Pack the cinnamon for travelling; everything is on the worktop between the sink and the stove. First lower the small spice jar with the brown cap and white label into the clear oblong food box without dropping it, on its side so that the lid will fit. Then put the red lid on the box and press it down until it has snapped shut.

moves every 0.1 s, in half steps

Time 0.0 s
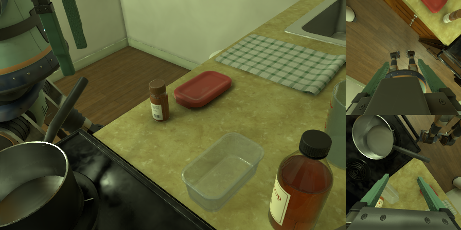C539 R456557357500600499498501600080e419494419 L447549461500600499502499400080e427503528

R500500500500500500460
R511506496500494497460
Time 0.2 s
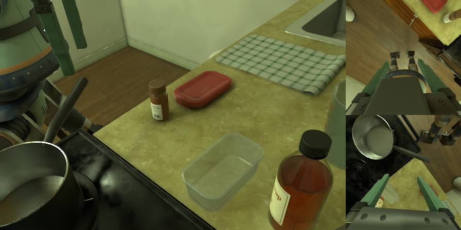C539 R456557357500600499497501600075e419494419 L447549461500600499502499400080e427503528

R530516490500488493460
R556532482501476488462
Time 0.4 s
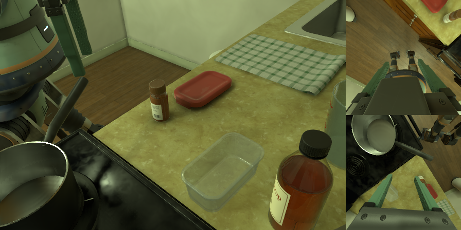C539 R460560356503600500491501600057e420495418 L447549461501600499502499400080e427503528

R578546473500466483500
R594556468501460478500e524518435
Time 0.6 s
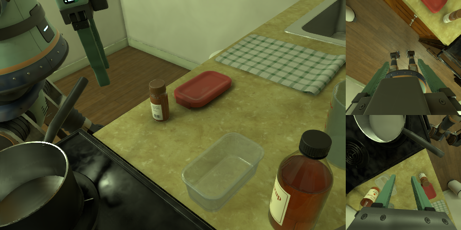C539 R470565352510599501477501597039e423496413 L447549461500600499502499400080e427503528

R601560469502456477500e526526422
R603562470505454476500
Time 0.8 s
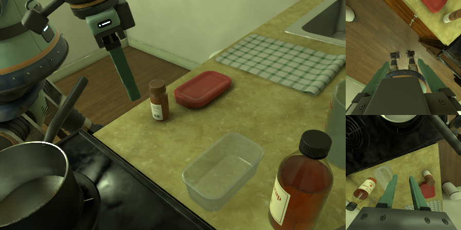C539 R481572349518598505461503592032e426499404 L447549461501600499502499400080e427503528

R600566473507456478500e542564424
R596572479508460479500e551586436
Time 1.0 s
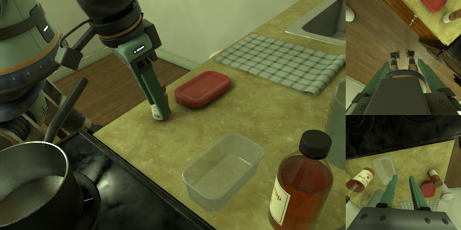C539 R492580346524596511447503585032e430506395 L447549461501600499502499400080e427503528

R588578486509464482500e549602442
R573576492506472485500e538598449
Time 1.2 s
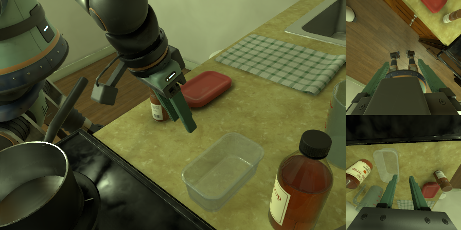C539 R501588345528595518437504577032e436517388 L447549461501600499502499400080e427503528

R556572499506480489500e526590462
R538558503503486492500e518572479
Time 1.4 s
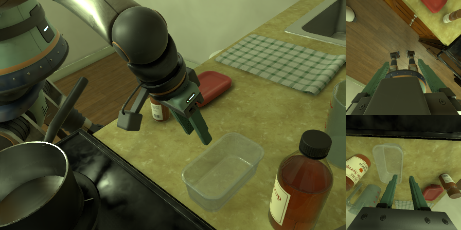C539 R506596345529593521432505573032e439528384 L447549461501600499502499400080e427503528

R521542506e516546492
R511526506501498498500
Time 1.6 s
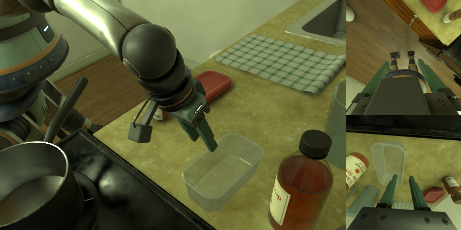C539 R508600345530593522431505572032e440533383 L447549461500600499502499400080e427503528

hold
hold
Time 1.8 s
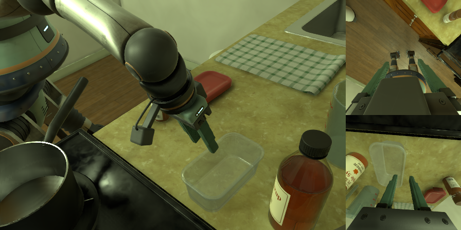C539 R508600345530593522431505572032e441534383 L447549461501600499502499400080e427503528

R500500500
R502508501
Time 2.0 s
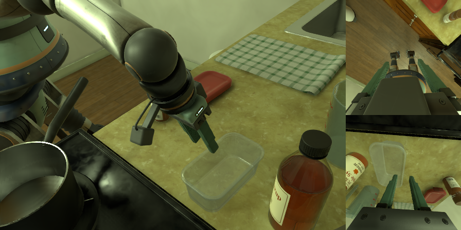C539 R508600345530593522431505572032e441534383 L447549461500600499502499400080e427503528

R503518500
R504522498
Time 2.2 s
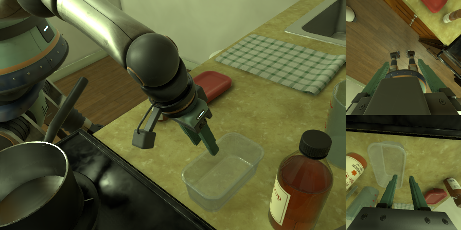C539 R508603345530593522431505572032e441535382 L447549461500600499502499400080e427503528

R502522497
R501518498500502500500
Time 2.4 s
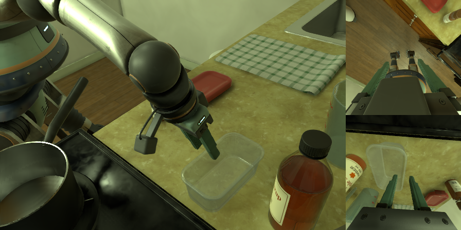C539 R509605345530593522431505572032e441537382 L447549461500600499502499400080e427503528

R501518498
R503512500
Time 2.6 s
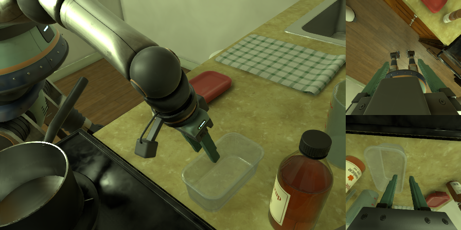C539 R509607345530593522431505572032e441538382 L447549461500600499502499400080e427503528

hold
hold
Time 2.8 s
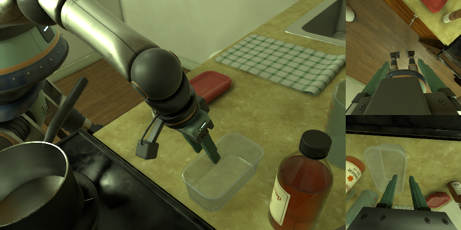C539 R509607345530593522431505572032e441539381 L447549461500600499502499400080e427503528

R500498500500500500468
hold
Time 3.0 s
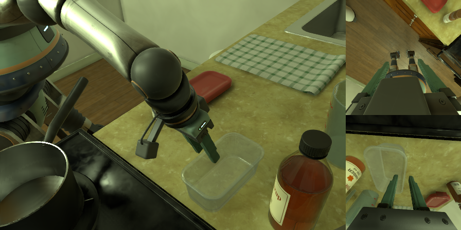C539 R509607345530593522431505572025e441539381 L447549461500600499502499400080e427503528

R500500500
hold
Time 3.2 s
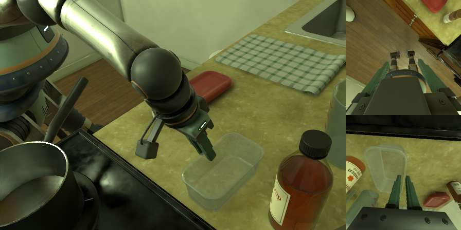C539 R509607345530593522431505572008e441539381 L447549461500600499502499400080e427503528

hold
hold
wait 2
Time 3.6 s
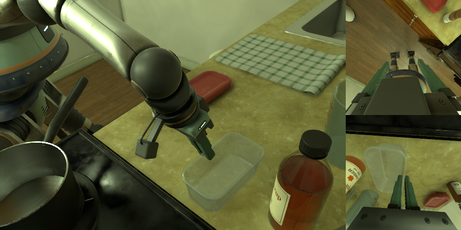C539 R509607345530593522431505572007e441539382 L447549461500600499502499400080e427503528

R495500504500502500500
R488500509500506500500
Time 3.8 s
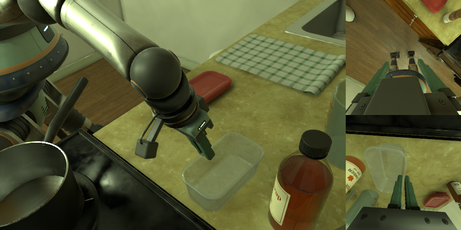C539 R509607345530593521432506573007e441538383 L447549461500600499502499400080e427503528

R486500512500510500500
R483500512500512500500
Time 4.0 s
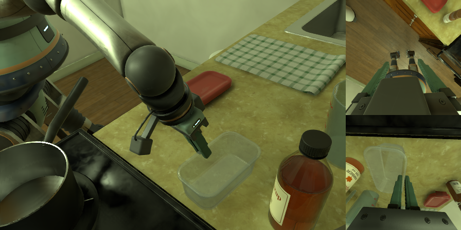C539 R507607346531593520434506575007e442535386 L447549461500600499502499400080e427503528

R480500513500512500500
R479500514499510502500
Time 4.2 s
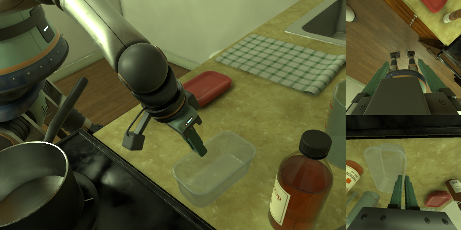C539 R505607348532593519438506578006e442531390 L447549461500600499502499400080e427503528

R482498514499510502500
R483498512502510501500
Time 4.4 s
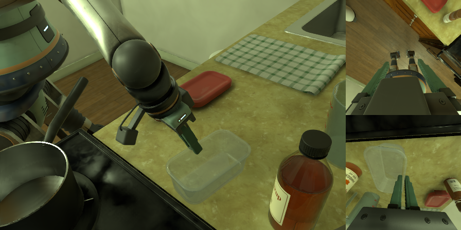C539 R503607350533593517441506580006e442529394 L447549461500600499502499400080e427503528

R486500509502508501500
R490500507500506500500
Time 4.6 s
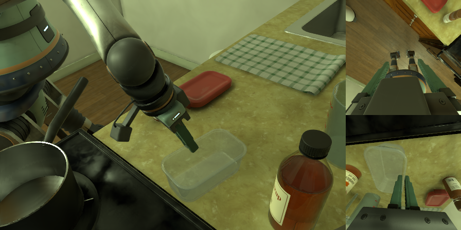C539 R501607351533593517444505582006e442527396 L447549461500600499502499400080e427503528

hold
hold
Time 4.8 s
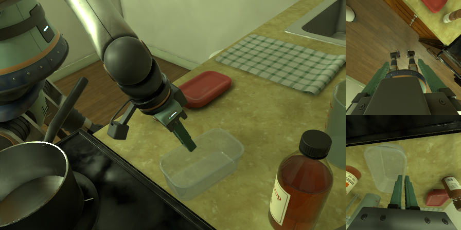C539 R501607351534593516445506583006e442526397 L447549461500600499502499400080e427503528

R500500500
hold
R500500500500500500520
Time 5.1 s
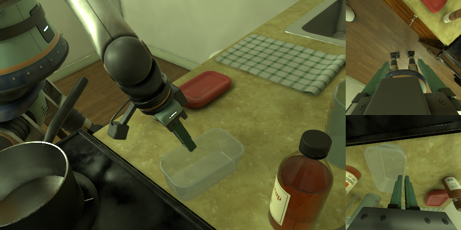C539 R501607351534593516445506583006e442526397 L447549461500600499502499400080e427503528

hold
hold
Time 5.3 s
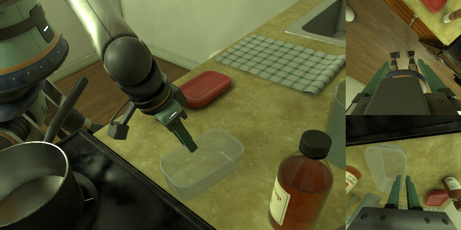C539 R501607351534593516445506583018e442526397 L447549461500600499502499400080e427503528

hold
R500496500500500500504
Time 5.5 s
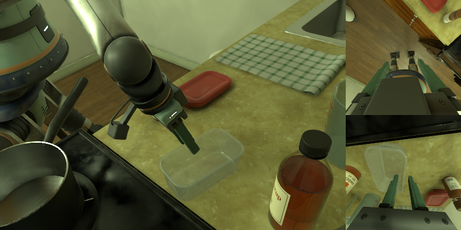C539 R501607351534593516445506583026e442526397 L447549461500600499502499400080e427503528

R500480500
R499458502501498498540
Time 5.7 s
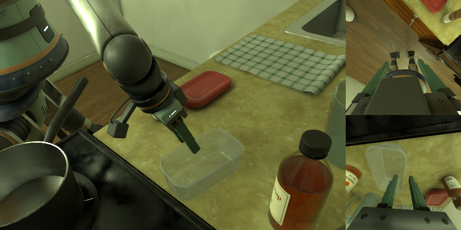C539 R501605351534593516445506583030e442525397 L447549461500600499502499400080e427503528

R492442514510488490500
R482436527518476479500
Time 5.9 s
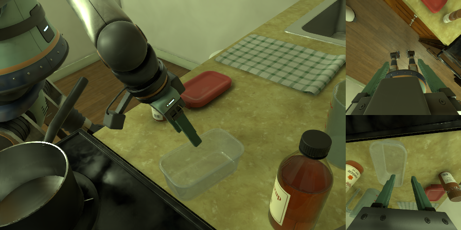C539 R500599352536591520442505581048e440521397 L447549461500600499502499400080e427503528

R470450543526470472500e466446465
R458468556532466471500e466456459
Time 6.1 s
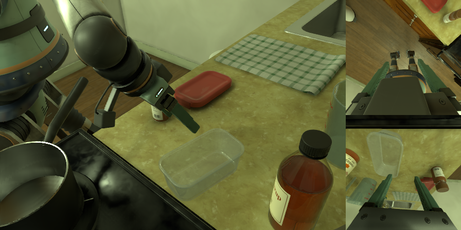C539 R497593357542585533433504574066e436515393 L447549461500600499502499400080e427503528

R454480561535464474500e480484467
R454482561536464475500e489500464
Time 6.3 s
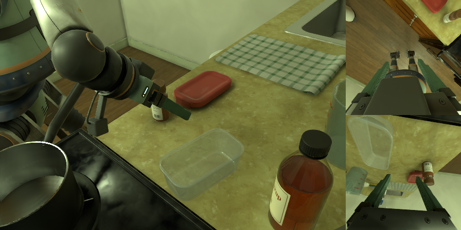C539 R492591364545575549424503565070e434513390 L446549461500600499502499400080e427503528

R456486559538466476500
R457488558538466479500
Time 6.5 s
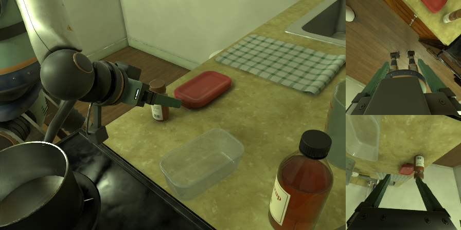C539 R487589371544562565416502555070e432513385 L447549461500600499502499400080e427503528

R463494550535470484500
R474498538528474489500
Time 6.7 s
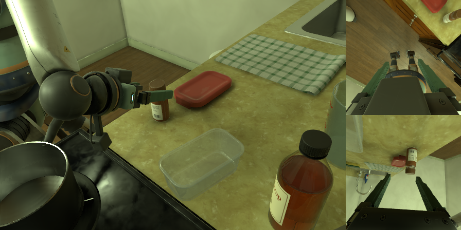C539 R483588376539550577411501545070e432515380 L447549461501600499502499400080e427503528

R485502526522480491500
R494506518515488496500
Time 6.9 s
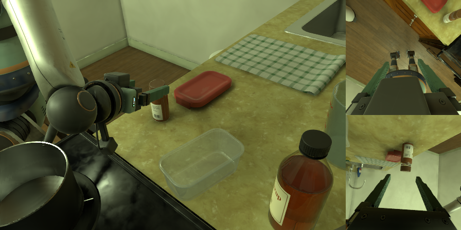C539 R481588380535541584407501538070e432519377 L447549461500600499502499400080e427503528

R498504509508494499500
hold
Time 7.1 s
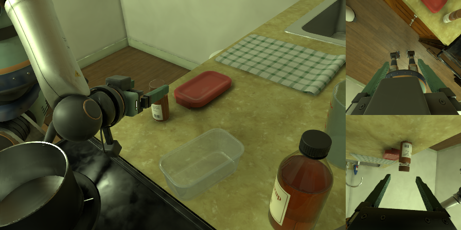C539 R481589381533538586406500535070e432520376 L447549461500600499502499400080e427503528

R500500500
hold
R500502503500500500490
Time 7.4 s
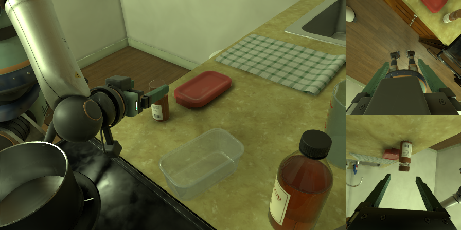C539 R481589381532538587406500535070e432521376 L447549461500600499502499400080e427503528

R504512515
R508522529499500502487
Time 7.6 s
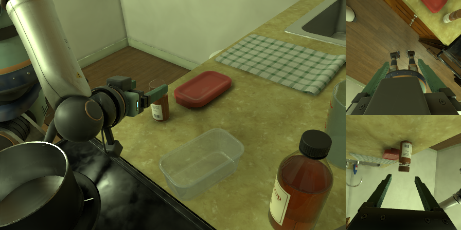C539 R481590382532538587406500535060e433521377 L447549461500600499502499400080e427503528

R514530541
R517532548e525518536
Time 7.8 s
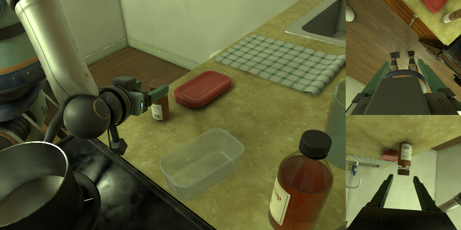C539 R483593387532539587406499535056e435522379 L447549461500600499502499400080e427503528

R514524541e524518535
R510516527e513510522
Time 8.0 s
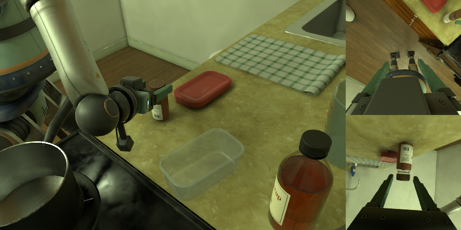C539 R484596391532539587406499535056e437524384 L447549461500600499502499400080e427503528

R505508514
hold
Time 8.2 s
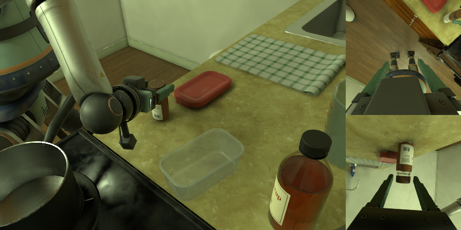C539 R485597393532539586406499535056e438524385 L447549461500600499502499400080e427503528

hold
R501500498500500500460
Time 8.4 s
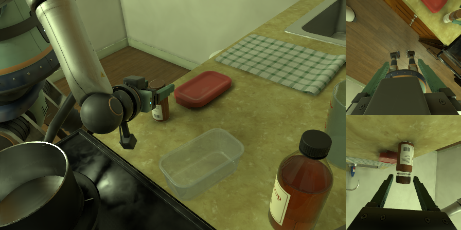C539 R485597393532539586406499535056e438524385 L447549461500600499502499400080e427503528

R500500497500500500460
R498500499500500500460
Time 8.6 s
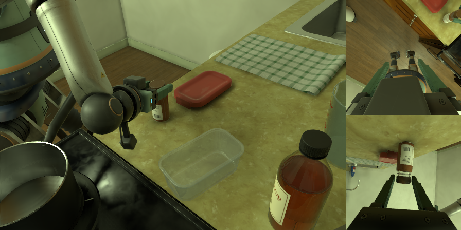C539 R485597393532539586406499535041e438524385 L447549461500600499502499400080e427503528

R500500500500500500460
hold
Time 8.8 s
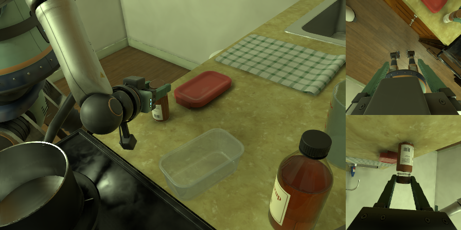C539 R485597393532539586406499535038e438524385 L447549461500600499502499400080e427503528

hold
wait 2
R501482496492496504500
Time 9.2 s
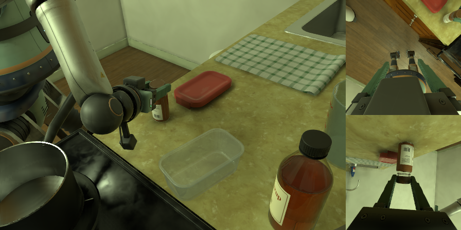C539 R485597393532539586406499535038e438524385 L447549461500600499502499400080e427503528

R501466488481492506500
R501454478470484507500
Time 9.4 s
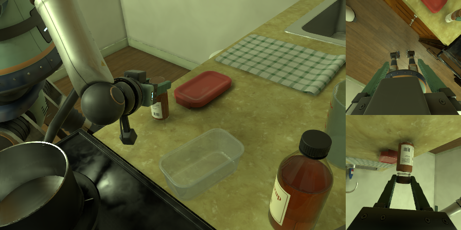C539 R485593392529545584405499532038e437521387 L447549461500600499502499400080e427503528

R502450471462476511500
R501460468457470510500
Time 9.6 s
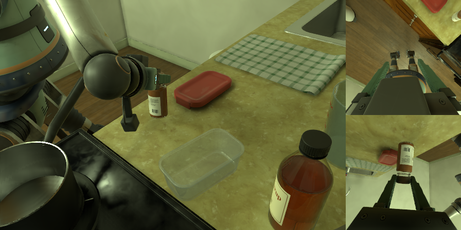C539 R485588388519558579403500524038e437518391 L447549461500600499502499400080e427503528

R501470468457468508500
R502482467458466503500
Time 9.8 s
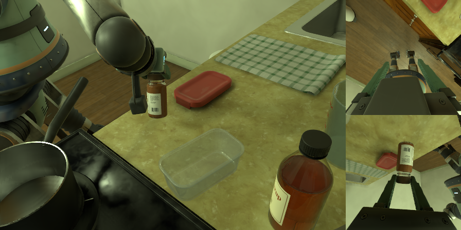C539 R486584384508572569401499512038e438517394 L447549461500600499502499400080e427503528

R502490467459464502500
R504494465458462499500
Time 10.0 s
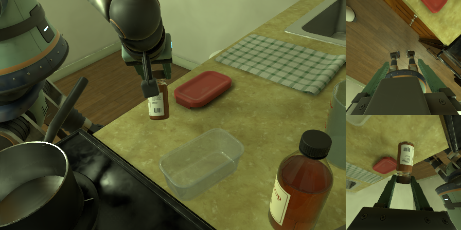C539 R486583381498582558400499498038e439518397 L447549461500600499502499400080e427503528

R505496464461460496500
R505500464463458492500
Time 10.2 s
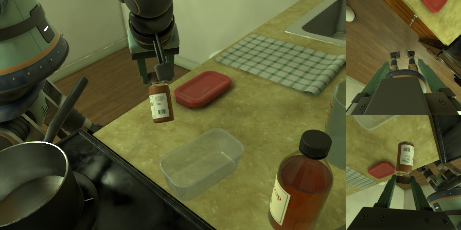C539 R486583376492590544402499483038e439519399 L447549461500600499502499400080e427503528

R508502463466456489500
R510502463467454488500
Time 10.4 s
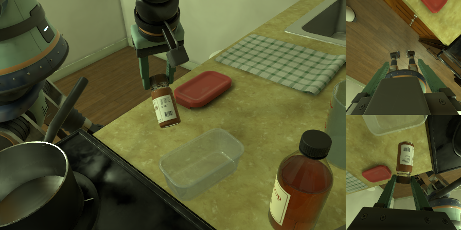C539 R487583372489595530406500467038e440520402 L447549461500600499502499400080e427503528

R510502463471454486500
R510504463475454484500
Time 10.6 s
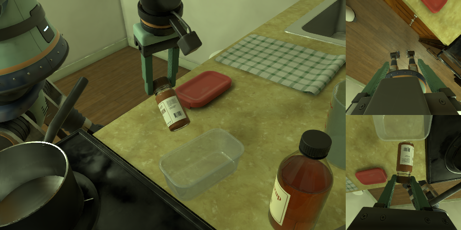C539 R488583368490598517413499450038e440520405 L447549461500600499502499400080e427503528

R513504462476452482500e494484525
R513504462479452482500e493482520
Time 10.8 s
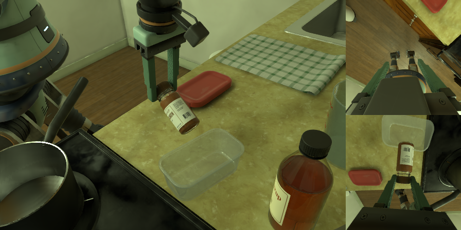C539 R490584364494600506424499435038e440518408 L447549461500600499502499400080e427503528

R515506464482450481500e492482514
R515508466486448482500
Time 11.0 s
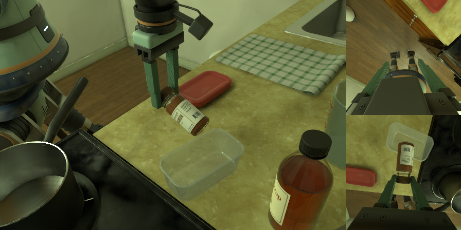C539 R491584360500600499438499422038e439516409 L447549461500600499502499400080e427503528

R514508468489448482500
R515510466490448480500
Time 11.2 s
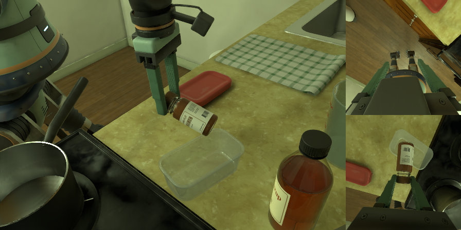C539 R493586356508600495454499411038e438514409 L447549461500600499502499400080e427503528

R516510469493448480500
R516512469496446482500e496494472
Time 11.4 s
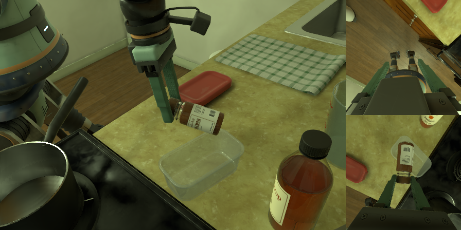C539 R495587353516599495473499404038e436512407 L447549461500600499502499400080e427503528

R516514469498446483500e498500463
R516516469500446483500e496504455
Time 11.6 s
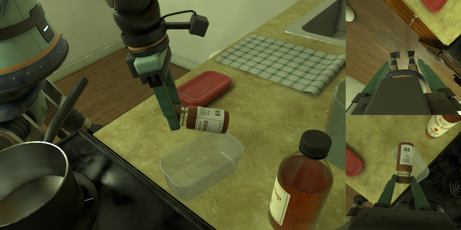C539 R496589349523597498493499400038e436513403 L447549461500600499502499400080e427503528

R516516472500446483500e500512450
R513522472502444484500e505526446
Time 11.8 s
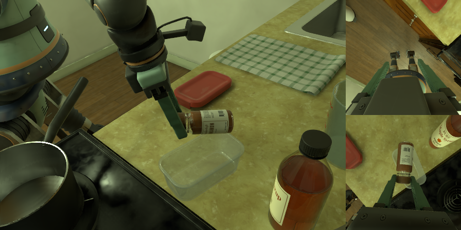C539 R498591346528596503514499401038e436514397 L447549461500600499502499400080e427503528

R513524472504446485500e506534439
R510526473503454490500e509544442
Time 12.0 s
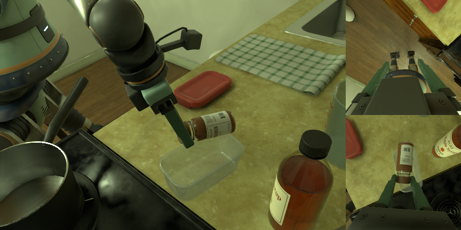C539 R499593343532594511534500406038e437518391 L447549461500600499502499400080e427503528

R510526477503462492500e506548449
R508524483501470496500e504542458
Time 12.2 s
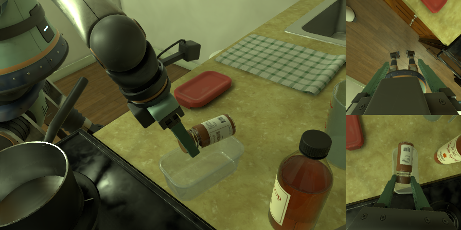C539 R500596340532593517548500412038e438523385 L447549461501600499502499400080e427503528

R504518488501480498500e500532470
Re502518487
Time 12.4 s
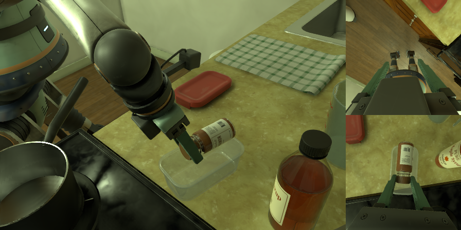C539 R501599339531593520555500416038e438527381 L447549461500600499502499400080e427503528

R500502500501498498500
hold
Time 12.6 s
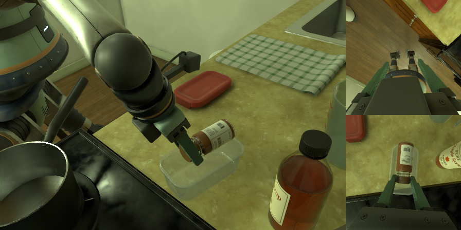C539 R501599339531593520556500417038e438528381 L447549461500600499502499400080e427503528

R500498500
R500500500
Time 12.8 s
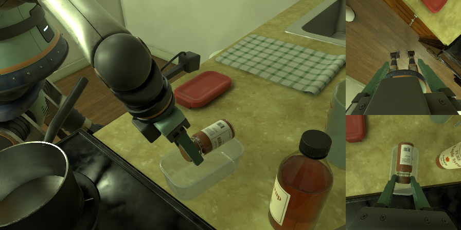C539 R501599339531593521556500417038e438528381 L447549461500600499502499400080e427503528

R498508499
R498518499
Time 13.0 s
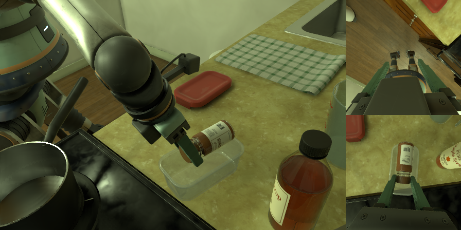C539 R501600339531593520556500417038e438528381 L447549461500600499502499400080e427503528

R498526499
R498532499e508522509
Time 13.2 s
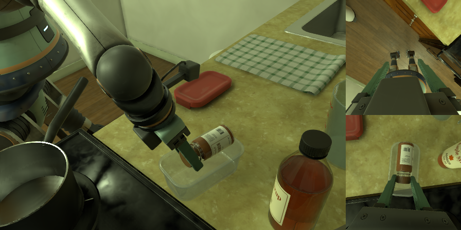C539 R501604339531593520555500417038e439530381 L447549461500600499502499400080e427503528

R498538499
R500540500
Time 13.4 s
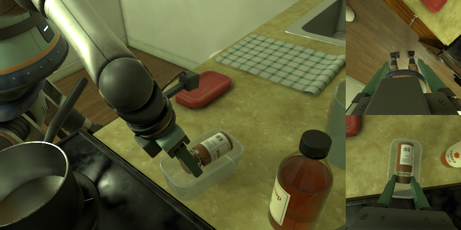C539 R500608338531593520555500417038e440533381 L447549461500600499502499400080e427503528

R502536501
R500528500
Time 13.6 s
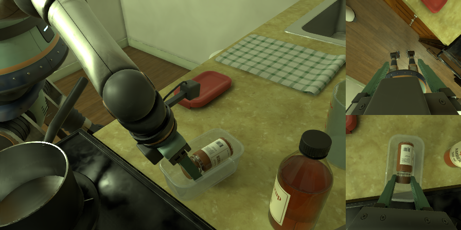C539 R500612339531593521555500417038e440535381 L447549461500600499502499400080e427503528

R500520500
R500514500
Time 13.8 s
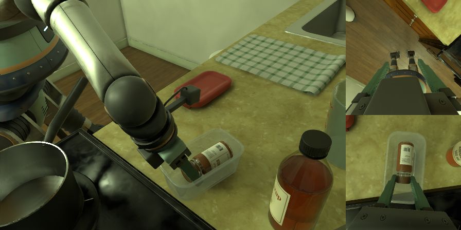C539 R500614339531593520555500417038e441536381 L447549461500600499502499400080e427503528

R500512500
R500510500
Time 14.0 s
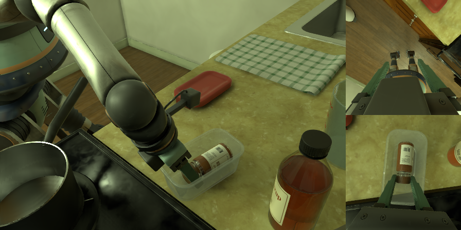C539 R500615339531593520556500417038e441537381 L447549461500600499502499400080e427503528

R500506500
hold
hold
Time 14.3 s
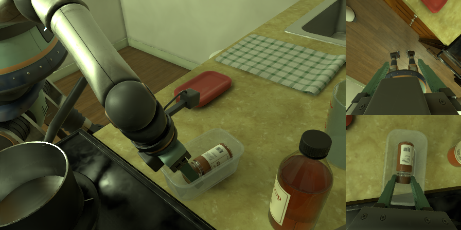C539 R501615339532593521556500417038e441538381 L446549461501600499502499400080e427503528

R500500500500500500500
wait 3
R500500500500500500510
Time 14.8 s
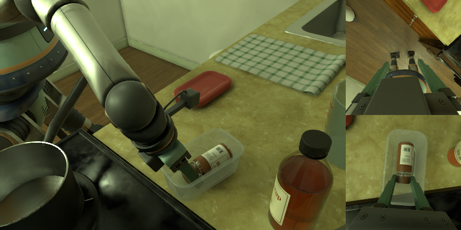C539 R501615339532593520556499417038e441537381 L447549461500600499502499400080e427503528

R500500500500500500504
hold
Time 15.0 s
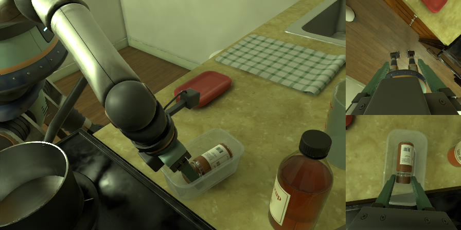C539 R501615339532593520556499417046e441537381 L447549461500600499502499400080e427503528

R500500500500500500494
hold
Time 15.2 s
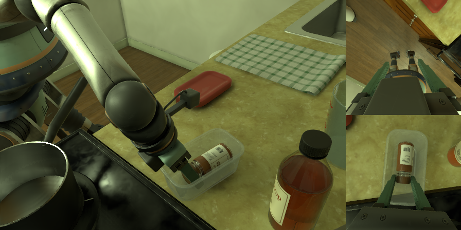C539 R501615339532593520556499417040e441537381 L447549461500600499502499400080e427503528

R500486500 L500500507
R500466500499500502500 L499500514
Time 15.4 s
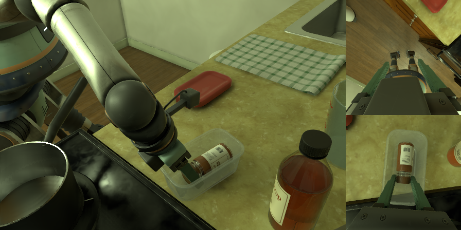C539 R501614338532593520556499417040e441537381 L447549461500600499502499400080e427503528

R500440503 L500500527
R501422506499500502500 L498500539
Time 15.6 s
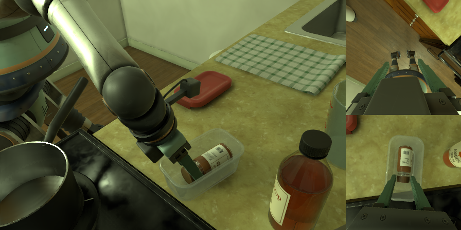C539 R501608339531593520556499417040e440533382 L447549464501600499502499400080e427503531

R499442504499500502503 L498500529
R499476502e491478496 L499500512
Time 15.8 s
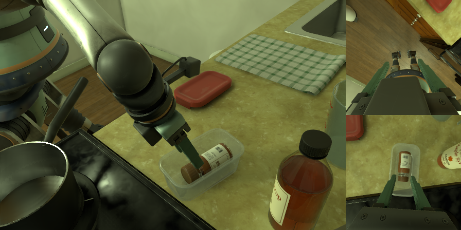C539 R501601339531593519555499417040e439530383 L446549468501600499502499400080e427504534

R500498500500500500492e490482487
R501492526498498503500e493470512 L501500516
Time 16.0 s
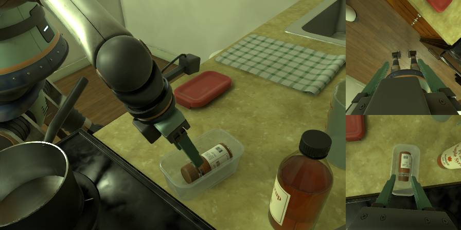C539 R501601339531593519555499417040e438528382 L446549468501600499502499400080e427504535

R503476570493494510500e504458558 L500498543
R506476602490492513500e511460588 L500498560
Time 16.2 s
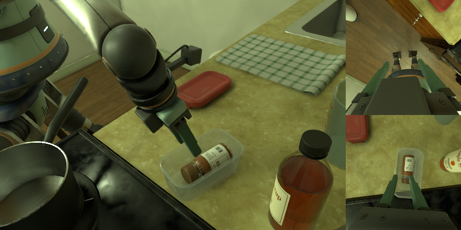C539 R501598346527595518557499418032e439523387 L446549472501600499502499400080e426504539

R507494613490492513500 L499500562
R506510612490492513500 L498502556
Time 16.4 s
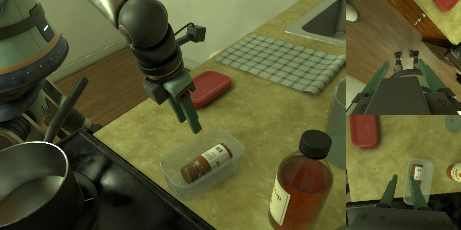C539 R502597359522596515560499420032e440520398 L446549479501600499502499400080e425505545

R505510614490492513500 L498500549
R505508616490494513500 L500498540
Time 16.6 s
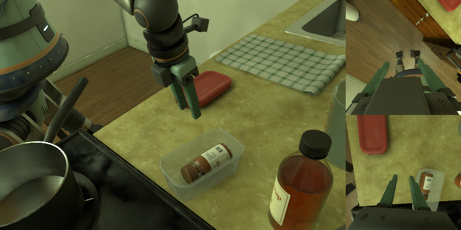C539 R503598371517598512562499422032e440519409 L446549484501600499502499400080e424506550

R506508615490494513500 L500500527
R506512612490492513500 L500500513
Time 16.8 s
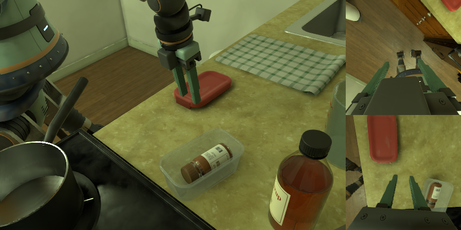C539 R503599384512599508564498423032e440520419 L446549488501600499502499400080e423507553

R506514612489492512500 L499500504
R506518612489492512500
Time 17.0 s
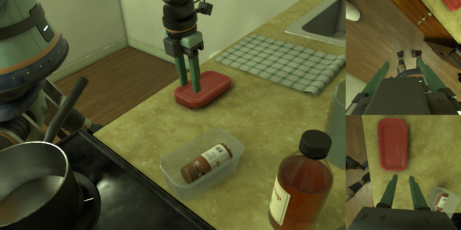C539 R504601396508600504567498425032e439523428 L446549488501600499502499400080e423507553

R507522608489492512500 L500500500
R503528595489492512500e496528535
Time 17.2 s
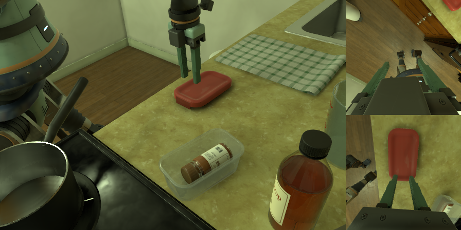C539 R505603409503600500569498428032e438527435 L446549488501600499502499400080e423507553

R504532578490494510500e501524516 Le496496499
R504528555495496506500e505522506
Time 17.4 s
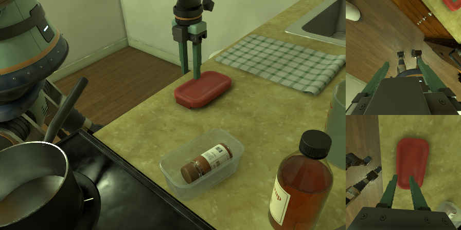C539 R506606418499600495571497429032e438529437 L446549488501600499502499400080e423507553

R502524537496496505500e503518502
R503516520
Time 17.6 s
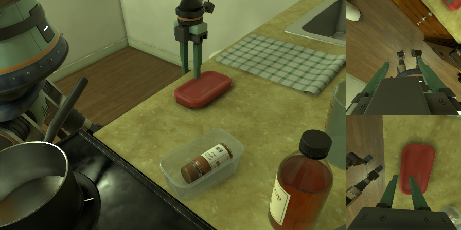C539 R506609422498600494572498430032e439531437 L446549488501600499502499400080e422506553

hold
R500500500
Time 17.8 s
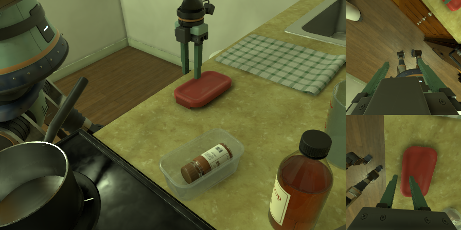C539 R506610423497600494572498431032e439532437 L446549488501600499502499400080e422506553

hold
R500500500
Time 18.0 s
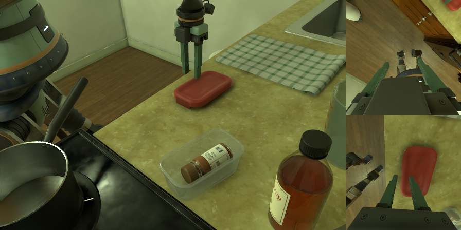C539 R506610423497600494572498431032e439532437 L446549488501600499502499400080e422506553

R500504500
R500508500
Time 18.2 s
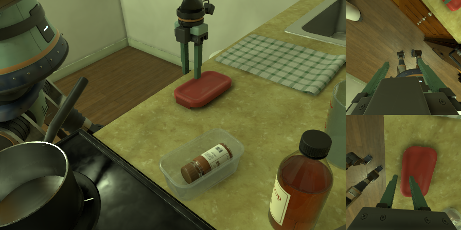C539 R506610423497600494572498431032e439532437 L446549488501600499502499400080e422506553

R500510500
R500510500
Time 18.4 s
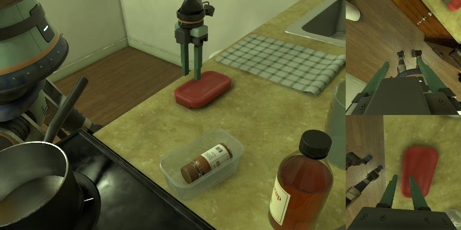C539 R506611423497600494572498431032e439533437 L446549488501600499502499400080e422506553

R500510500
R498510499
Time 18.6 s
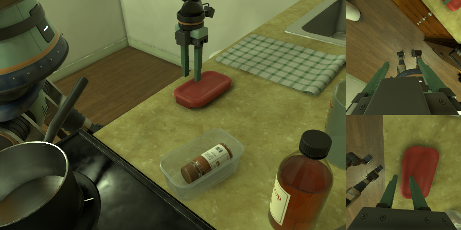C539 R506612423497600494572498431032e440533437 L446549488501600499502499400080e422506553

R500510500
R500510500
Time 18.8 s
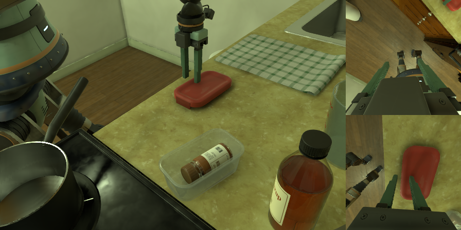C539 R506613423497600494572498431032e440534437 L446549488501600499502499400080e422506553

R500508500
R500508500
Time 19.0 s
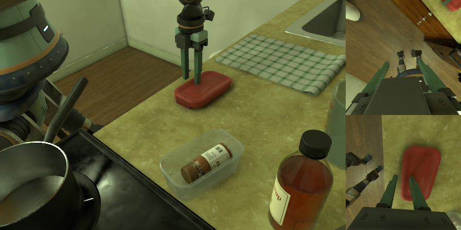C539 R506614423497600494572498431032e440534437 L446549488501600499502499400080e422506553

R500506500
R500500500
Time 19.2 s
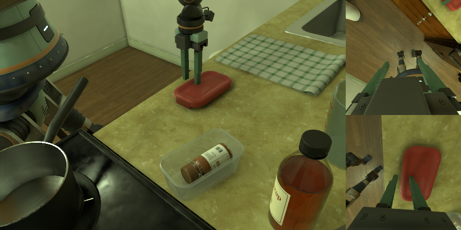C539 R506614423498600494572497431032e440534437 L446549488501600499502499400080e422506553

hold
hold
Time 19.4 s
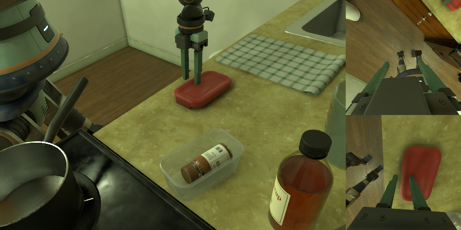C539 R506614423497600494572498431032e440534437 L446549488501600499502499400080e422506553

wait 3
R500500500500500500468
hold
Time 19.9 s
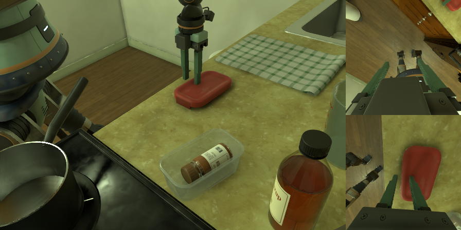C539 R506614423497600494572498431029e440534437 L446549488501600499502499400080e422506553

hold
hold
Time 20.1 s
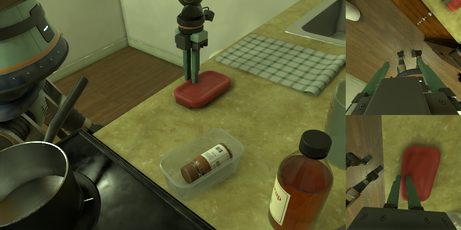C539 R506614423497600494572498431012e440534437 L446549488501600499502499400080e422506553

hold
hold
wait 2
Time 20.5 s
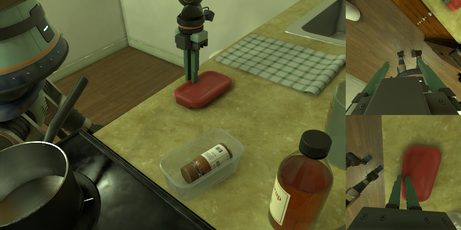C539 R506614423497600494572498431011e440534437 L446549488501600499502499400080e422506553

R499482492498500499500
R499458482500502497500
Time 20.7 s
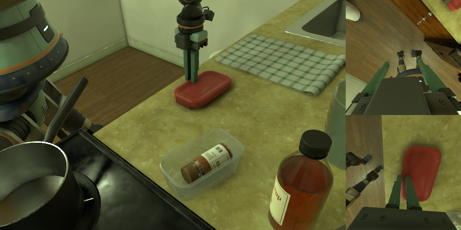C539 R506613422498600493572497431011e439533437 L446549488501600499502499400080e422506553

R496436465498504496500
R495424444498506496500
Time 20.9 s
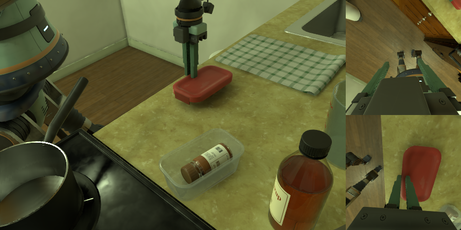C539 R506606419499600493571496430011e438529437 L446549488501600499502499400080e422506553

R493430420496508495500
R490444400496510492500e490452470
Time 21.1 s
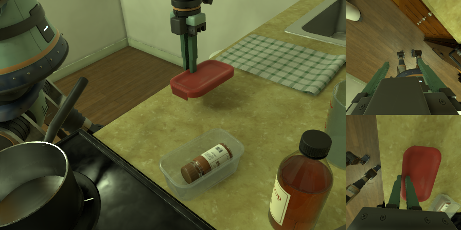C539 R505598410501600492569493428011e437524435 L446549488501600499502499400080e422506553

R489468392494510491500e496462465
R488486386494510491500
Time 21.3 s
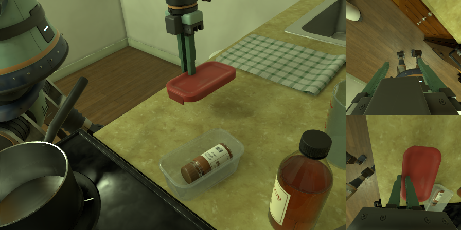C539 R503594398504599490566490425011e436519431 L446549488501600499502499400080e422506553

R489498382494510491500
R489502384494510491500
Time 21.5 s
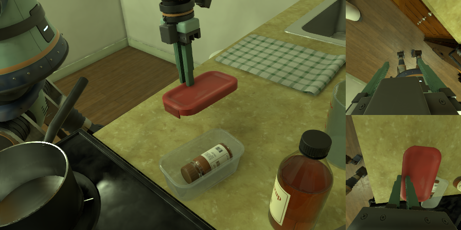C539 R502594385507599488562487423011e437517427 L446549488501600499502499400080e422506553

R489506384493510492500
R489508389495508494500
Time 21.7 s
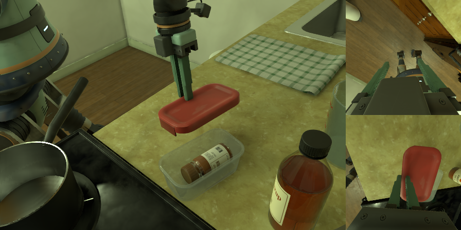C539 R500594372510599486559483421011e438517421 L446549488501600499502499400080e422506553

R489510404496506495500e512512457
R492510421496506495500
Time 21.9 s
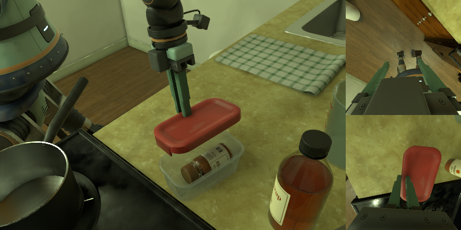C539 R499596361511598485556481420011e439518415 L446549488501600499502499400080e422506553

R496508445495504496500
R498506463497502498500
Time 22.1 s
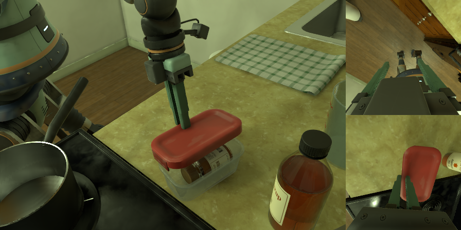C539 R498597355512598483555479419011e440519412 L446549488501600499502499400080e422506553

R499504482
hold
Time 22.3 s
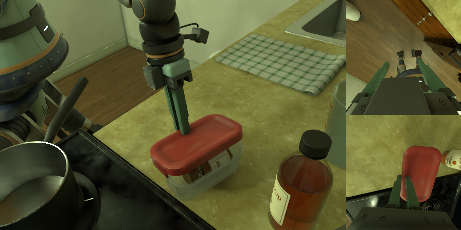C539 R498597352512598483555479419011e440520411 L446549488501600499502499400080e422506553

hold
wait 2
R499502502
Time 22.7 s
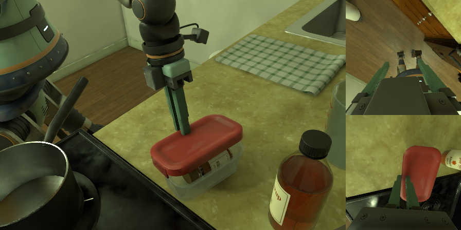C539 R498597352513598483555479419011e440520411 L446549488501600499502499400080e422506553

R499506502
R500510500500500497500
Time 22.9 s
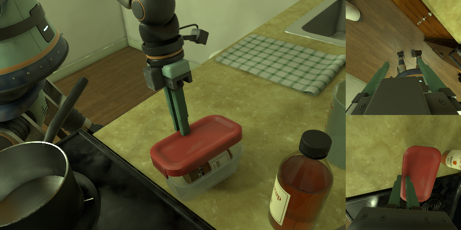C539 R498598353513598483555478419011e441520411 L446549488501600499502499400080e422506553

R502512501
R502510501
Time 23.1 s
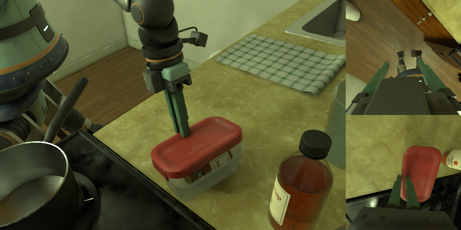C539 R498599353514597482554478419011e441520411 L446549488501600499502499400080e422506553

R500512500
R502510501500502500500
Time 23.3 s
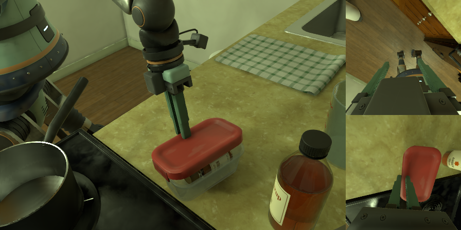C539 R498600353514597482554478419011e441521411 L446549488501600499502499400080e422506553

R505508504
R509504504
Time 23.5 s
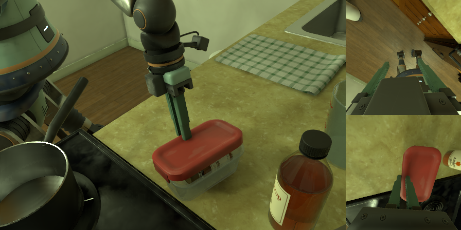C539 R499601353513598482554478419011e441521411 L446549488501600499502499400080e422506553

R508502503
R507502500
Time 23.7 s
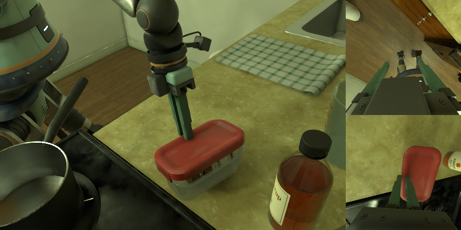C539 R500602353513598482554478419011e442522411 L446549488501600499502499400080e422506553

R506504495499500502500
R506502492
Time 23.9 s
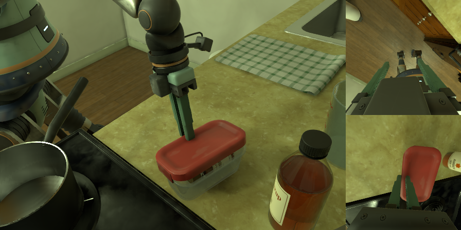C539 R500602353513597482554478419011e442523410 L446549488501600499502499400080e422506553

R504502491
R506502492503498502500
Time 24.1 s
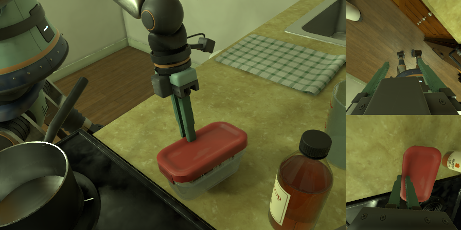C539 R501602352512597481554478419011e442524409 L446549488501600499502499400080e422506553

R504502495506498505500
R502502497508500506500
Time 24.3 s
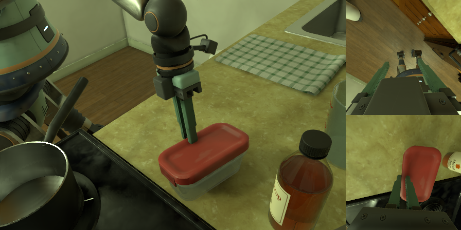C539 R501602351511598484555481419011e443525407 L446549488501600499502499400080e422506553

R501502498510500507500
R501502498510500507500e508524473
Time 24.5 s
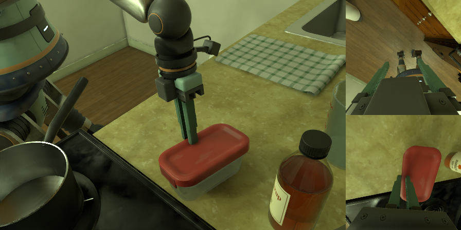C539 R501602351508599487555485418011e443527404 L446549488501600499502499400080e422506553

R501504498511500506500
R501504498511500506500
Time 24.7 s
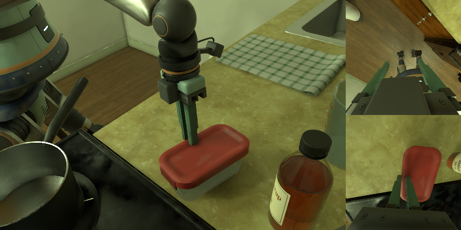C539 R501602351505600492555490417011e444529401 L446549488501600499502499400080e422506553

R501506498508500506500
R501506498506500505500
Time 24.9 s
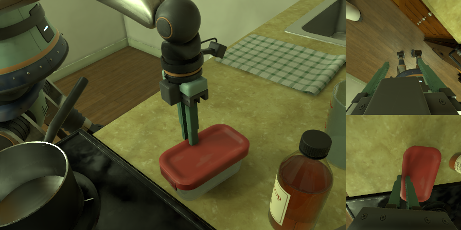C539 R501603351503600495556494417011e444531397 L446549488501600499502499400080e422506553

hold
hold
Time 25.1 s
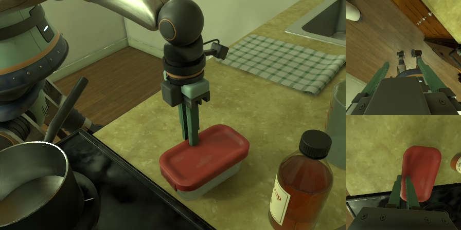C539 R502603351502600497556496417011e444532395 L446549488501600499502499400080e422506553

hold
R500500500
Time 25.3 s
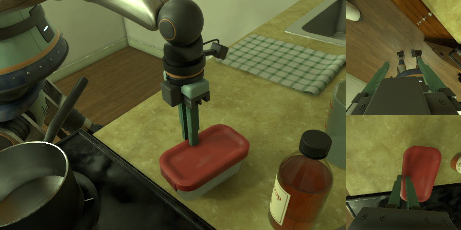C539 R501603351502600497556496417011e444532396 L446549488501600499502499400080e422506553

hold
hold
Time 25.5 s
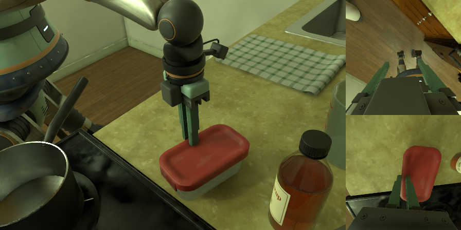C539 R501603351502600497556496417011e444532396 L446549488501600499502499400080e422506553

hold
R500502500500500500511
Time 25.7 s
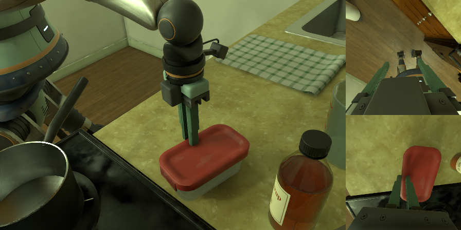C539 R501603351502600497556496417012e444532396 L446549488501600499502499400080e422506553

hold
hold
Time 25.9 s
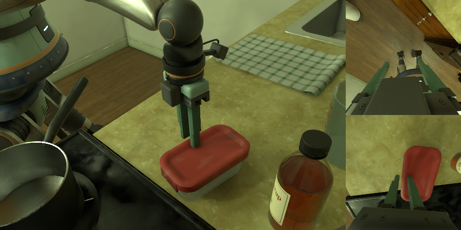C539 R501603351502600497556496417022e444532396 L446549488501600499502499400080e422506553

hold
hold
R502492497
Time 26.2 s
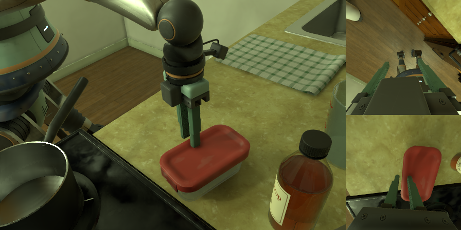C539 R501603351502600497556496417022e444532396 L446549488501600499502499400080e422506553

R504478495
R514474481496500492500
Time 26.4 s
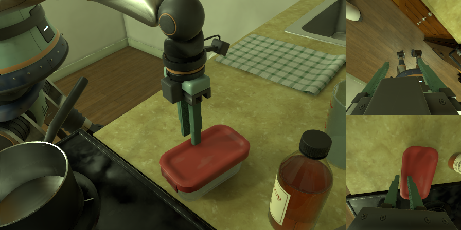C539 R502600350503600496556495417022e444532395 L446549488501600499502499400080e422506553

R533482462490498483500
R540492453488498479500
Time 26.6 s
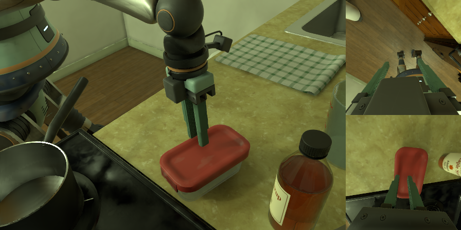C539 R506598345510599492556488418022e443532393 L446549488501600499502499400080e422506553

R536498455490498480500
R530504467494498485500
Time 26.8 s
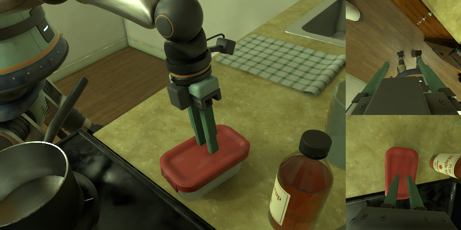C539 R510598341517598489555481419022e443533391 L446549488501600499502499400080e422506553

R517512480494498491500
R509512492
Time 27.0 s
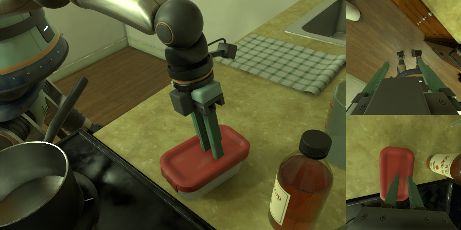C539 R511600339519597487555479419022e443534390 L446549488501600499502499400080e422506553

R504506498500500497500
hold
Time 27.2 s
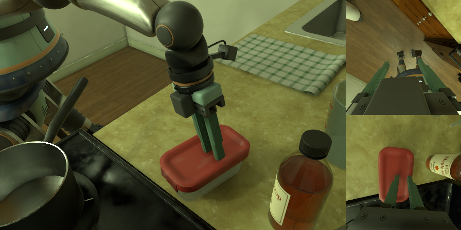C539 R512600339520597487555478419022e443534390 L446549488501600499502499400080e422506553

hold
hold
R500506500
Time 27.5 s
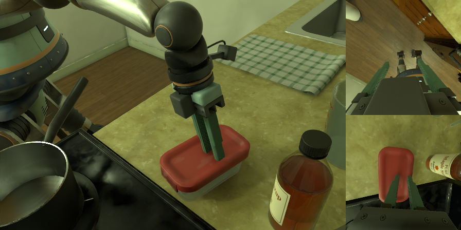C539 R512600339520597488555478419022e443534390 L446549488501600499502499400080e422506553

R500510500
R500514500
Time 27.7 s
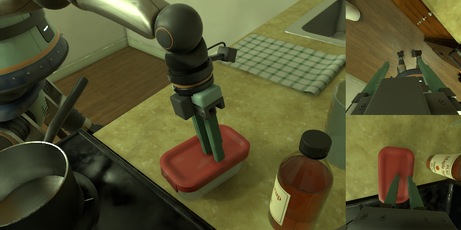C539 R512601339520597488555478419022e443535390 L446549488501600499502499400080e422506553

R500514500
R501516498
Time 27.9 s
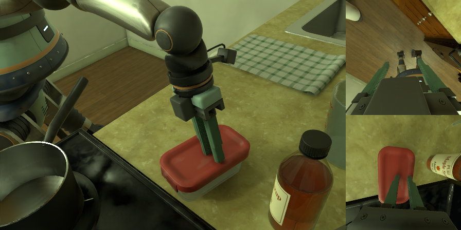C539 R512602339521597487555478419022e443535390 L446549488501600499502499400080e422506553

R501520498
R501524498e505518504
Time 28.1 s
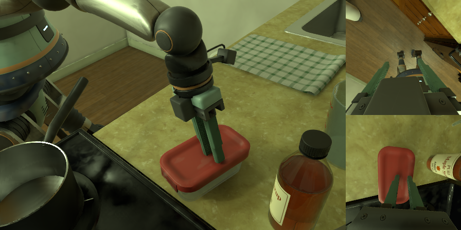C539 R512602339521597487555478419022e443535389 L446549488501600499502499400080e422506553

R501528498
R501530498
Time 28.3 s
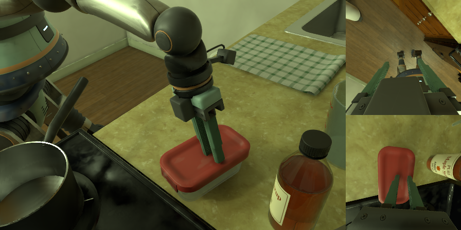C539 R512602339521597487555478419021e444536390 L445549488501600499502499400080e422506553

hold
hold
R501534498
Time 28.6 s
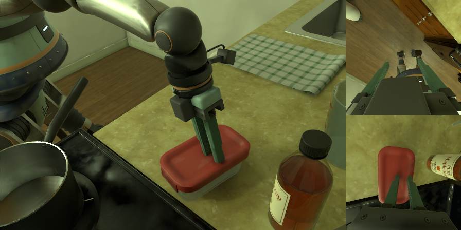C539 R512602339521597487555477420021e444537390 L445549488501600499502499400080e422506553

R501540498
R502544497
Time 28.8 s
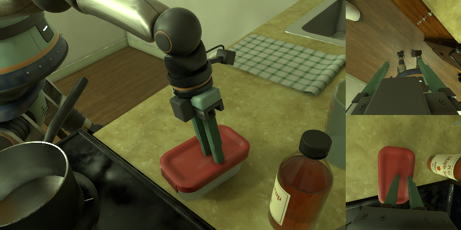C539 R512602339521597487555477420021e444537390 L445549489501600499502499400080e422506553

R502548497502500501500
hold
hold
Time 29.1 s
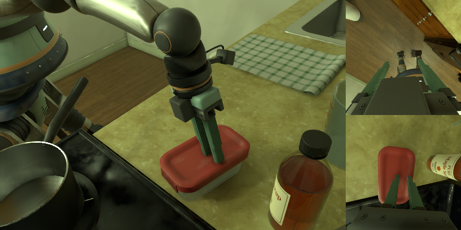C539 R512602339521597487555477420021e444537390 L445548489501600499502499400080e422506553

R502530497
R502508497502500501540
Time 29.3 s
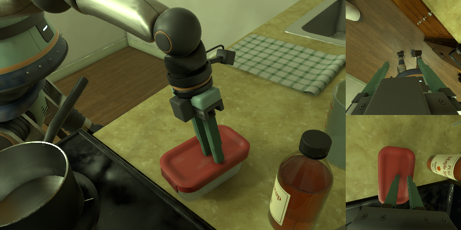C539 R512602339521597487555478420021e444537390 L445549489501600499502499400080e422506553

R500472497502500501540
R493434502500500500540
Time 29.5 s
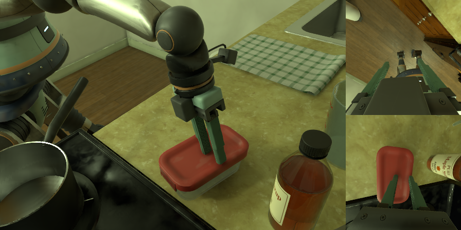C539 R512600338520597488555479419034e443536390 L446549488500600499502499400080e422507553

R476410512498500499540
R462412521498500499537
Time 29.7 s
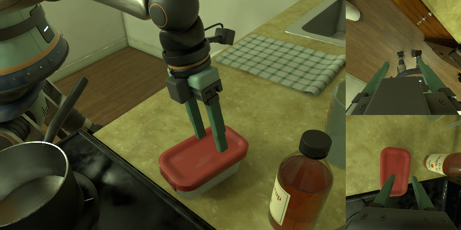C539 R509590340520597488555478420052e442529393 L446549488501600499502499400080e422506553

R451432526
R446452525
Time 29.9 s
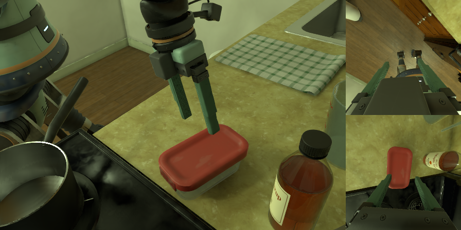C539 R504583343521597488555478420070e440520400 L446549488501600499502499400080e422506553

R452468521
R462480517
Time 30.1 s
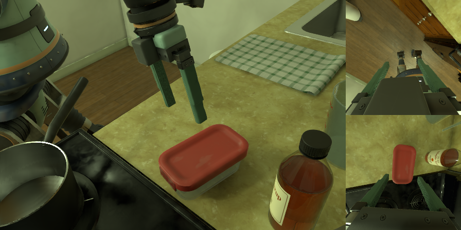C539 R499579345521597487555478420080e438515405 L446549488501600499502499400080e422506553

R480492510
hold
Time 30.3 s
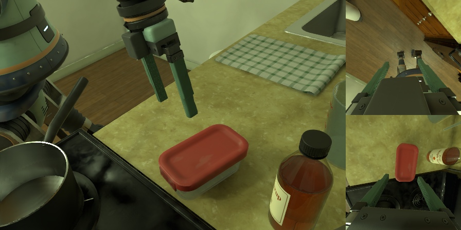C539 R496577346521597487555478420080e436513408 L446549488501600499502499400080e422506553

hold
hold
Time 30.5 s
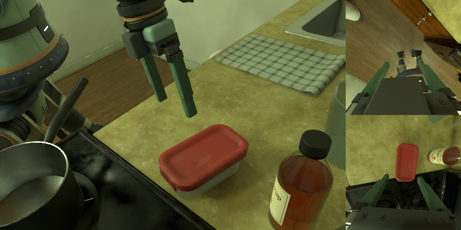C539 R496578346520597487555478420080e437513408 L446549488501600499502499400080e422506553

hold
hold
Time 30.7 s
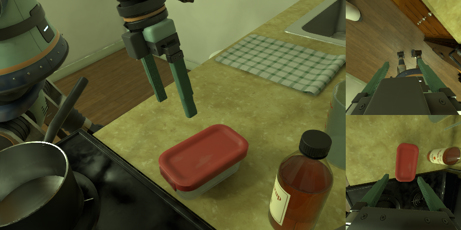C539 R496578346520597487555478420080e437513407 L446549488501600499502499400080e422506553

hold
hold
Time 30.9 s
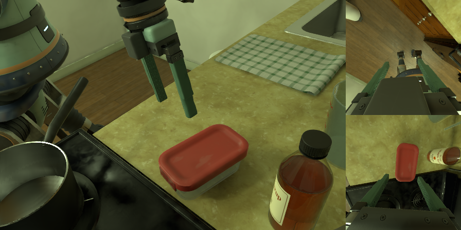C539 R496578346520597487555478420080e437513407 L446549488501600499502499400080e422506553

hold
hold
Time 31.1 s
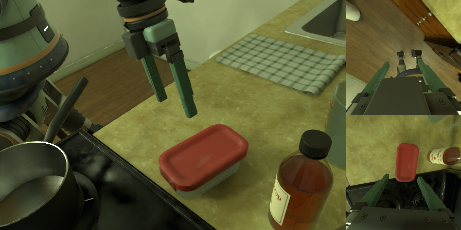C539 R496578346520597487555478420080e437513407 L446549488501600499502499400080e422506553

done
